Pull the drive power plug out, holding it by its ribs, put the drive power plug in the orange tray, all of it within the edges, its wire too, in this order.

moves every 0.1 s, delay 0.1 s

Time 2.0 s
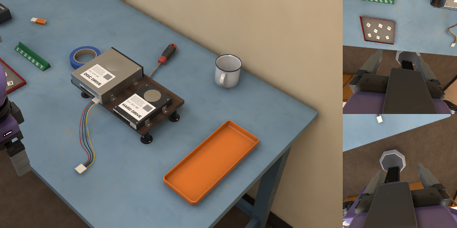C548 R415686385500600500567500426094e420658306 L367692499500600500567500426094e293644461

hold
B504500501
B513500503
B525500505
B537500508
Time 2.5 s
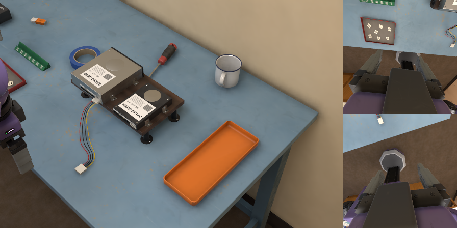C548 R417685387500600501567500426094e422658307 L369691501500600501567500426094e294644463

B548500510
B556501513
B561501514
B564501513
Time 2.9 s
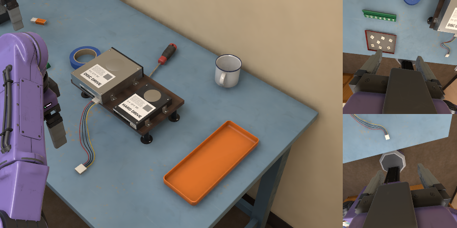C548 R432686406500600500570500428094e437658324 L380692518500600500570500428094e305644475

B565501512
B563501513
B557501512
B549501510
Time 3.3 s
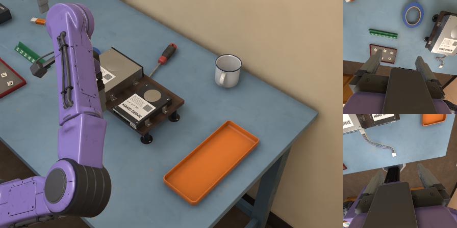C548 R450686429500600500572500431094e458658347 L394692539500600500572500431094e320644494

B539500508
B528500505
B515500503
hold
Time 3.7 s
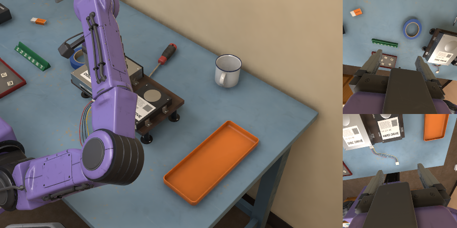C548 R460686443500600500574500433094e471658363 L401692552500600500574500433094e330644506

hold
hold
hold
hold
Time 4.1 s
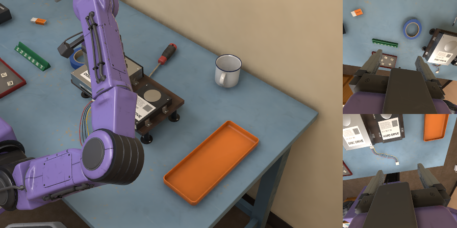C548 R459685442500600500574500433094e472658364 L401692551500600500574500433094e330644506

hold
hold
hold
R498503503
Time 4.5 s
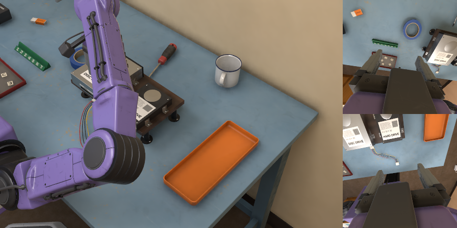C548 R459686442500600500574500433094e472658364 L401692551500600500574500433094e330644506

R495508508
R490517516
R485525524
R479533531
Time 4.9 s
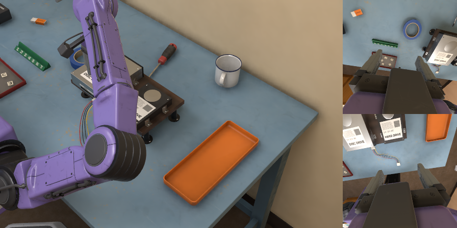C548 R458689445500600500574500433094e473657366 L401692551500600500574500433094e330644506

R475539537e506502536
R473542541e506503541
R472544543501501500500e505505545
R472544543
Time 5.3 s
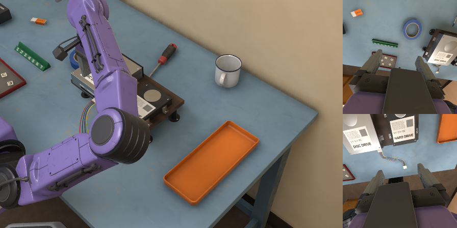C548 R450700457500600499574499432094e474657376 L401692551500600500574500433094e330644506

R472544542
R473542540
R476537536e497508542
R482529528
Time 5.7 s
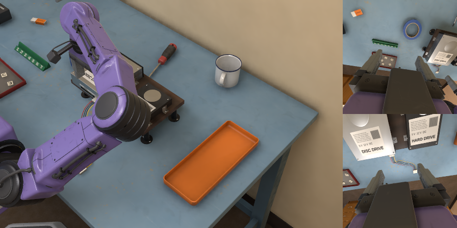C548 R442714470501600499573499432094e474658391 L401692551500600500574500433094e330644506

R487520519
R493511511
R496505505
hold
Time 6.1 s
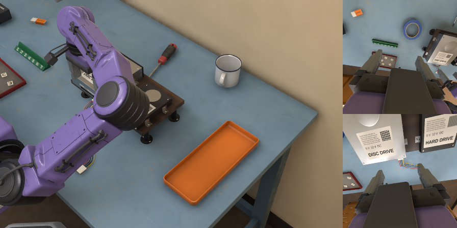C548 R438720476500600500573500432094e473660399 L401692551500600500574500433094e330644506

R499501501
hold
hold
hold
R501510497500500500460
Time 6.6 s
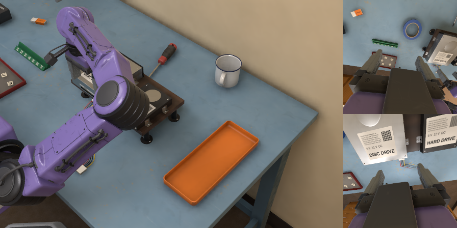C548 R438721476500600500573500432094e473660400 L401692551500600500574500433094e330644506

R502521494500501500460
R503534493500501500464e510515499
R503542495e511519502
R503541498e510520505
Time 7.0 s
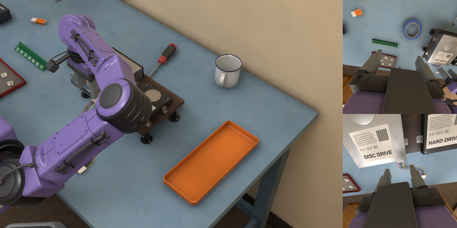C548 R438727475500600500573500431041e474662400 L401692551500600500574500433094e330644506

R503536500
R502525502
R501517501
hold
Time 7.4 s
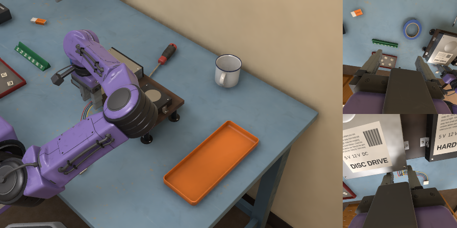C548 R439738475500600500573500431040e477668401 L401692551500600500574500433094e330644506

hold
hold
R500500500500500500460
hold
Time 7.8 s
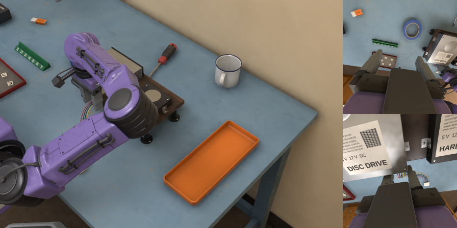C548 R439740475500600500573500431040e477668402 L401692551500600500574500433094e330644506

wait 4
R499500498499500501500
R497500496499499501500
R497500495499496501500
R496500494499494501500
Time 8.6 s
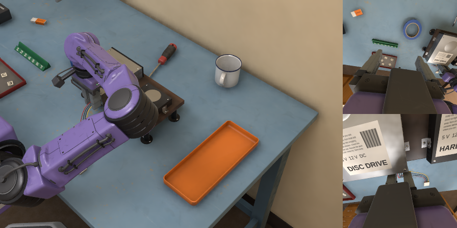C548 R439739475500600500573500431022e477668402 L401692551500600500574500433094e330644506

R495500495499503501500
R494500497499511501500e498497502
R495500495499503501500e500501501
R497500494499490501500e504506499
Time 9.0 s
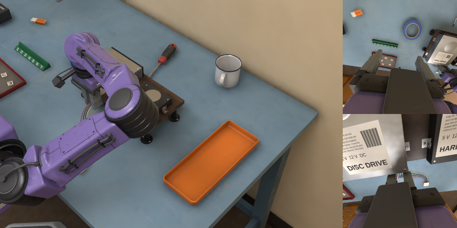C548 R439740475500600500572500431022e477668401 L401692552500600500574500433094e330644506

R496500494499496501500e502503499
R494500496499508501500e498497501
R495500495499503501500e499499501
R496500494499492501500e502503499
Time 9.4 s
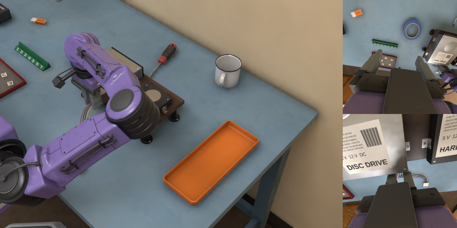C548 R439740475500600500573500431022e477669401 L401692552500600500574500433094e330644506

R496500494499497501500e501501500
R494500496499508501500e498497502
R495500495499503501500e499499501
R496500493499492501500e502504499
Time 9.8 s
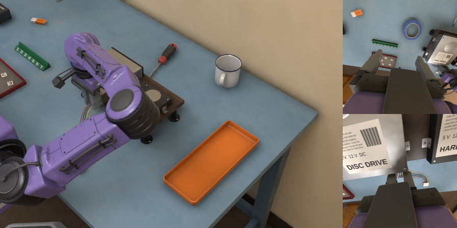C548 R439740475500600500573500431022e478669401 L401692552500600500574500433094e330644506

R495500494499497501500e501502499
R494500495499508501500
R494500495498503501500
R496500493498491501500
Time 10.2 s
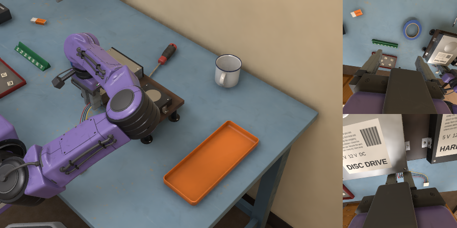C548 R439740474500600501573501431022e478669401 L401692552500600500574500433094e330644506

R495500494498497501500e501502500
R494500495499508501500
R494500495499503501500
R496500493499491501500
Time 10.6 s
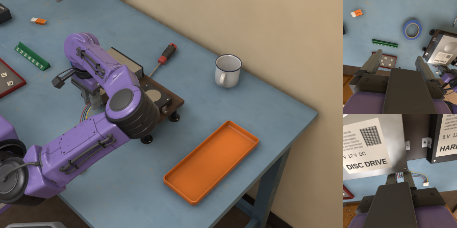C548 R439739474500600500573500431022e477668401 L401692552500600500574500433094e330644506

R495500493499497501500e501502500
R493500495499508501500e499498501
R494500494498503501500e500500501
R496500493498492501500e503504499
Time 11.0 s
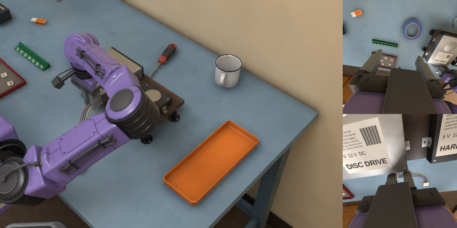C548 R439740474500600500573500431022e477668401 L401692552500600500574500433094e330644506

R495500493499497501500
R493500495499508501500
R494500494499503501500
R496500493498491501500e502504500
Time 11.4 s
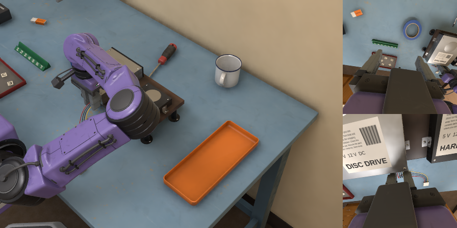C548 R439740474500600501573500431022e477668401 L401692552500600500574500433094e330644506

R495500493498495501500e502503500
R493500495499507501500e499499501
R492500494499508501500
R493500493499502501500
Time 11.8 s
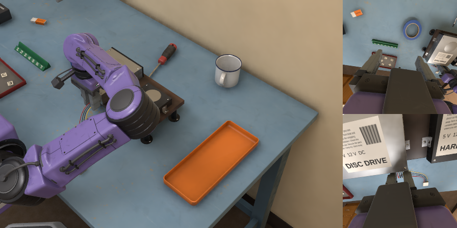C548 R438740474500600500573500432022e478668401 L401692552500600500574500433094e330644506

R494500492499497501500
hold
hold
R494500493498499501500
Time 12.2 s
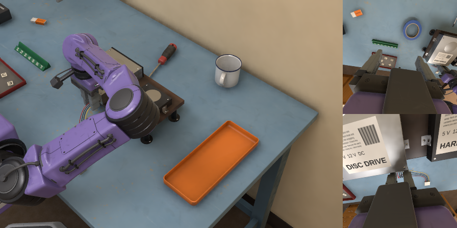C548 R438740474500600501572500431022e477668401 L401692552500600500574500433094e330644506

hold
hold
R495500493498496501500
R496500494498494501500
R495500495498503502500
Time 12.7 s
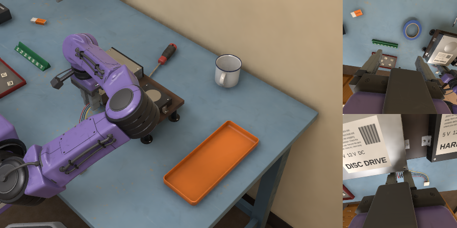C548 R438740474500600501574500432022e477668401 L401692552500600500574500433094e330644506

R493500496499511502500
R495500495499503501500e500500501
R497500493499490501500e504506498
R496500494499496501500e502504500
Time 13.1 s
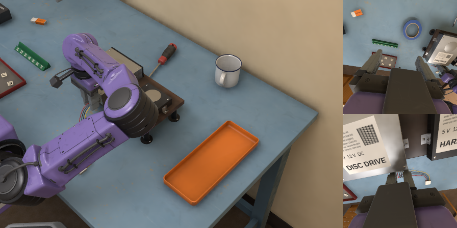C548 R438740474500600500571500430022e477668401 L401692552500600500574500433094e330644506

R494500496499508501500e498498502
R495500495499503501500e499499501
R497500494499491501500e502503499
R497500495499495501500e501502500
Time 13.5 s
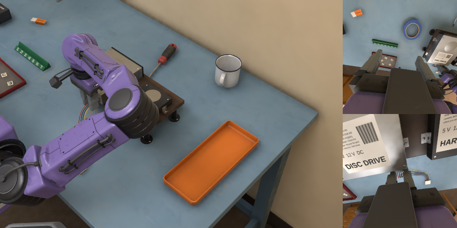C548 R437739473500600500572500430022e477668401 L401692552500600500574500433094e330644506

R497500499499508500500e498497502
R498500500499509500500
R498500499500502500500
R499500498500496500500
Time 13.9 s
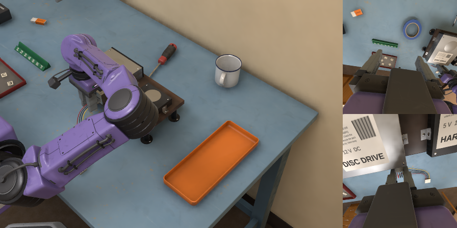C548 R437740472499600499570500429022e477668401 L401692551500600500574500433094e330644506

hold
hold
hold
hold
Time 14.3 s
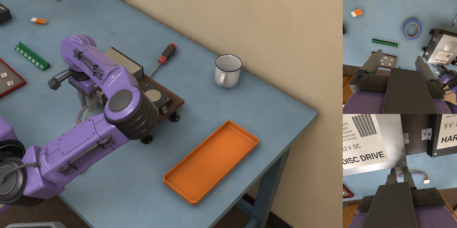C548 R437740472499600499573500432022e478668401 L401692551500600500574500433094e330644506

R500498496
R501495491
R503490484
R506486477
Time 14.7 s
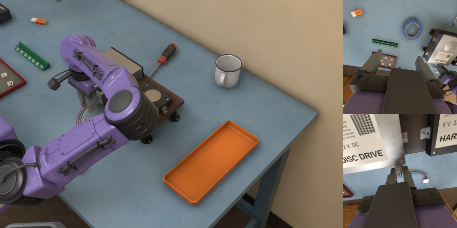C548 R437739471499600499573500432022e478668400 L401692551500600500574500433094e330644506

R510481470500501500500
R513477463e506497457
R516471457500502500500e505498448
R519465452e502500442
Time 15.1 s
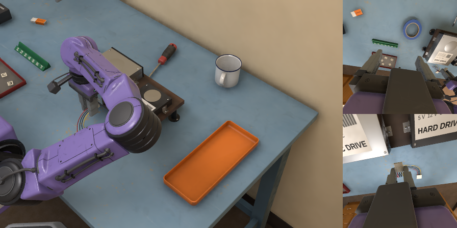C548 R440733461499600500572501431022e479666390 L401692551500600500574500433094e330644506

R521459451499503500500e499500440
R521454453499503500500e495501443
R519449458499504499500e491499450
R518445463499504499500e489497458
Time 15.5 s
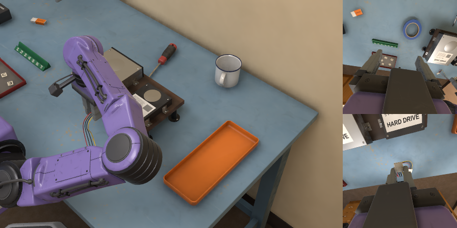C548 R446720447499600500570501429022e480666371 L401692551500600500574500433094e330644506

R519443468499504499500
R521443473499504500500
R526446477499504500500
R531450481499504500500
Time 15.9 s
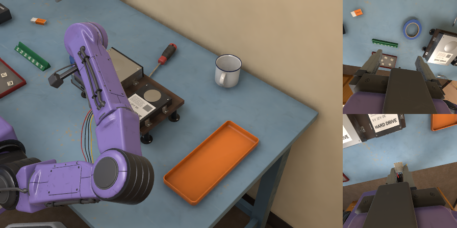C548 R452703437499600500567501426022e476666359 L401692551500600500574500433094e330644506

R538457484499504500500
R546464486499504499500e495499491
R555474487500505499500e499503494
R564482489500505499500e503507496
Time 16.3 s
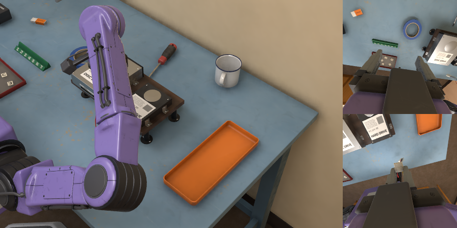C548 R464690432499600500564501423022e473664354 L401692551500600500574500433094e330644506

R570490491500505499500
R573496493500505499500
R575501495500505499500
R575504496500504499500
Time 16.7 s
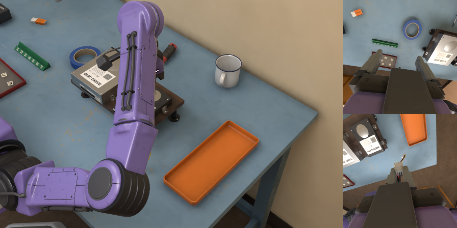C548 R482686429499600500560501420022e474666353 L401692551500600500574500433094e330644506

R570506497500504499500e511508516
R564507498500504499500
R555507499
R546506500500503499500
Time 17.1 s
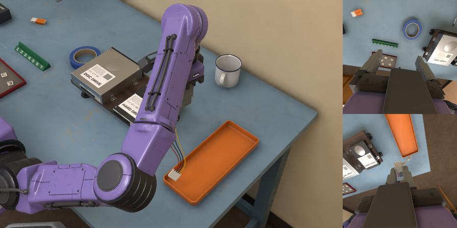C548 R504688428499600500557501418022e477668357 L401692551500600500574500433094e330644506

R536504501e503499513
R527503501500502498500
R517502500
R509501500
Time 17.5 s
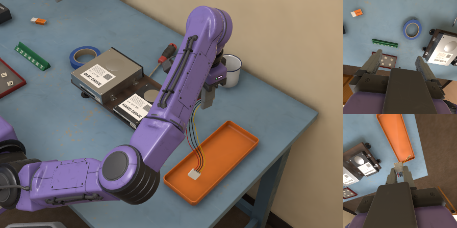C548 R518690429499600500554501416022e479668362 L401692551500600500574500433094e330644506

hold
hold
hold
hold
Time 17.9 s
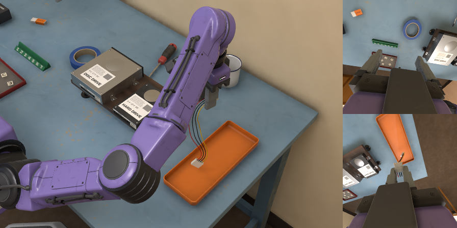C548 R519690428500600500554500416022e479668363 L401692551500600500574500433094e330644506

hold
hold
hold
hold
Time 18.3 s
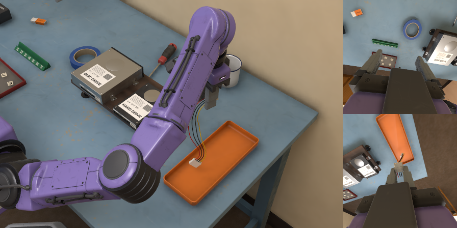C548 R519690429500600500554500416022e479668363 L401692551500600500574500433094e330644506

hold
hold
hold
hold
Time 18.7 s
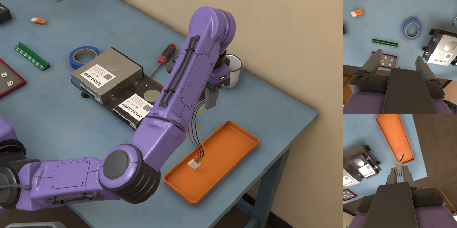C548 R519690429500600500554500416022e479668363 L401692551500600500574500433094e330644506

hold
hold
hold
hold
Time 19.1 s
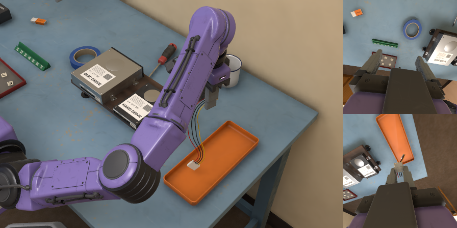C548 R519690429500600500554500416022e479668363 L401692551500600500574500433094e330644506

hold
hold
hold
hold
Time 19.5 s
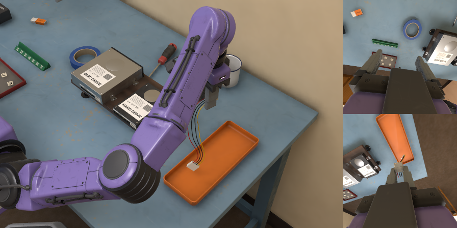C548 R519690429500600500554500416022e479668363 L401692551500600500574500433094e330644506

hold
hold
hold
hold
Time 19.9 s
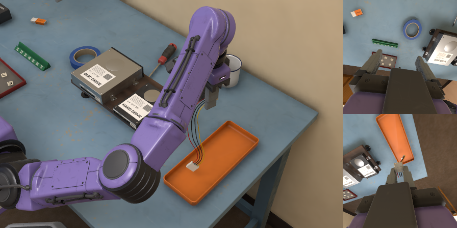C548 R519690429500600500554500416022e479668363 L401692551500600500574500433094e330644506

hold
hold
R500516500
R501533500
R504547502
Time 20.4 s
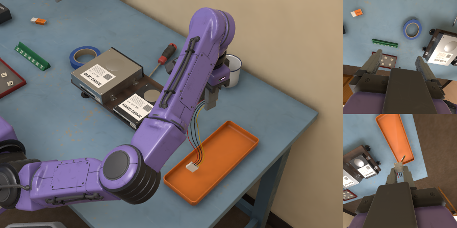C548 R519692429501600500554500416022e479669362 L401692551500600500574500433094e330644506

R510552505
R519552513e511522507
R527550521e513519520
R535550528500500500500
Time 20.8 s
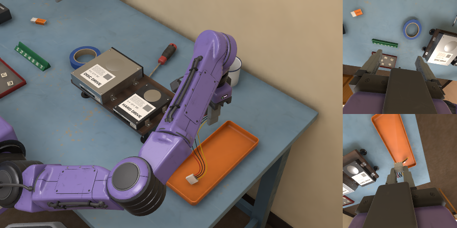C548 R523708431500600500554500416022e482676361 L401692551500600500574500433094e330644506

R539551532
R540553533
R538555531
R535558528
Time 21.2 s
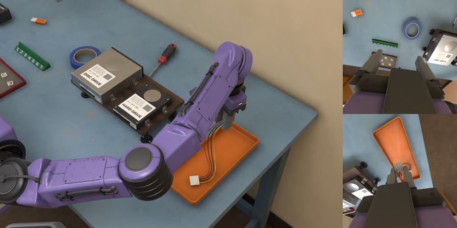C548 R534724440499600499554500416022e486680372 L401692551500600500574500433094e330644506

R531559525e506526539
R527558522
R523556518
R517551514
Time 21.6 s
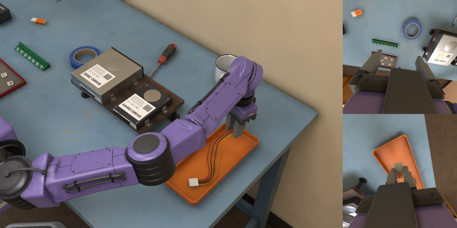C548 R544742448499600499554500416022e488687385 L401692551500600500574500433094e330644506

R512545510
R508534507
R505525504
R503515502
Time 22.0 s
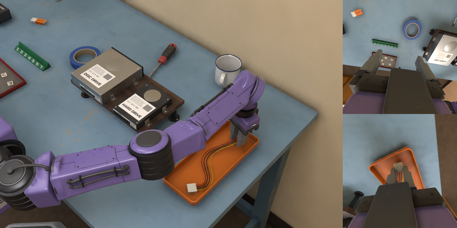C548 R547754451499600500554500416022e488694393 L401692551500600500574500433094e330644506

R501509501
hold
hold
hold
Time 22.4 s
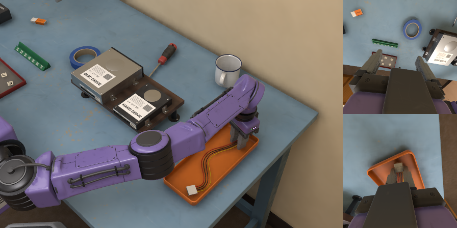C548 R548758451500600500554500416022e487696394 L401692551500600500574500433094e330644506

hold
R500500500500500500514
hold
hold
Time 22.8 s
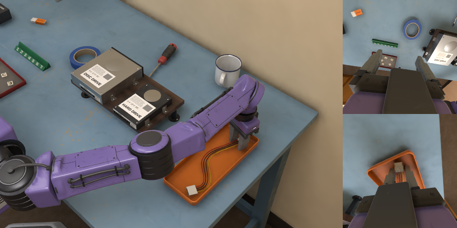C548 R548759451500600500554500416036e487696394 L401692551500600500574500433094e330644506

hold
R499499500
R499493500
R500484500
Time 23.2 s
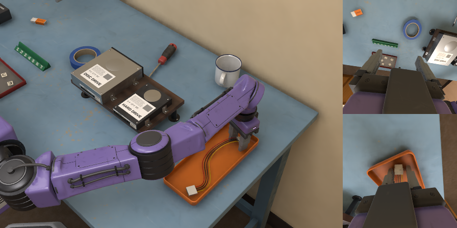C548 R548759452500600500554500416036e487696394 L401692551500600500574500433094e330644506

R499469498
R497454496e499483492
R493441493e499478486
R489434489e498475481
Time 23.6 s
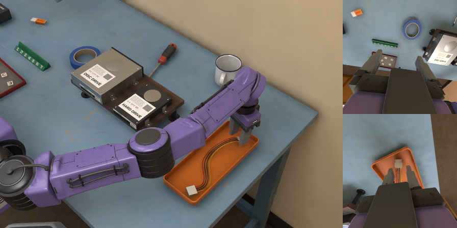C548 R548749451500600500554500416036e487692393 L401692551500600500574500433094e330644506

R487437486
R487445486
R490461489
R494478493
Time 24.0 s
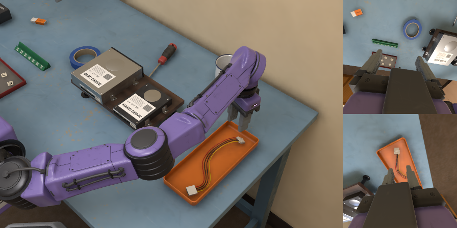C548 R544730447500600500554500416036e487685387 L401692551500600500574500433094e330644506

hold
hold
hold
hold
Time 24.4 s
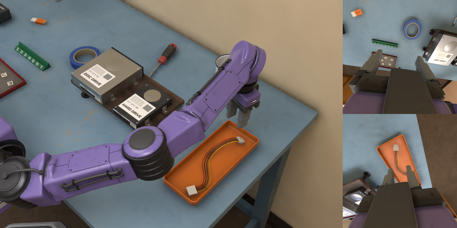C548 R543726446500600500554500416036e486682385 L401692551500600500574500433094e330644506

hold
hold
hold
hold
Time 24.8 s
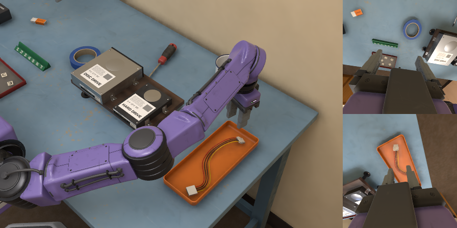C548 R543726446500600500554500416036e486682385 L401692551500600500574500433094e330644506

hold
hold
hold
hold
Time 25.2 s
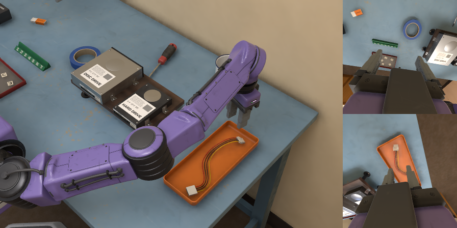C548 R543726446500600500554500416036e486682385 L401692551500600500574500433094e330644506

done
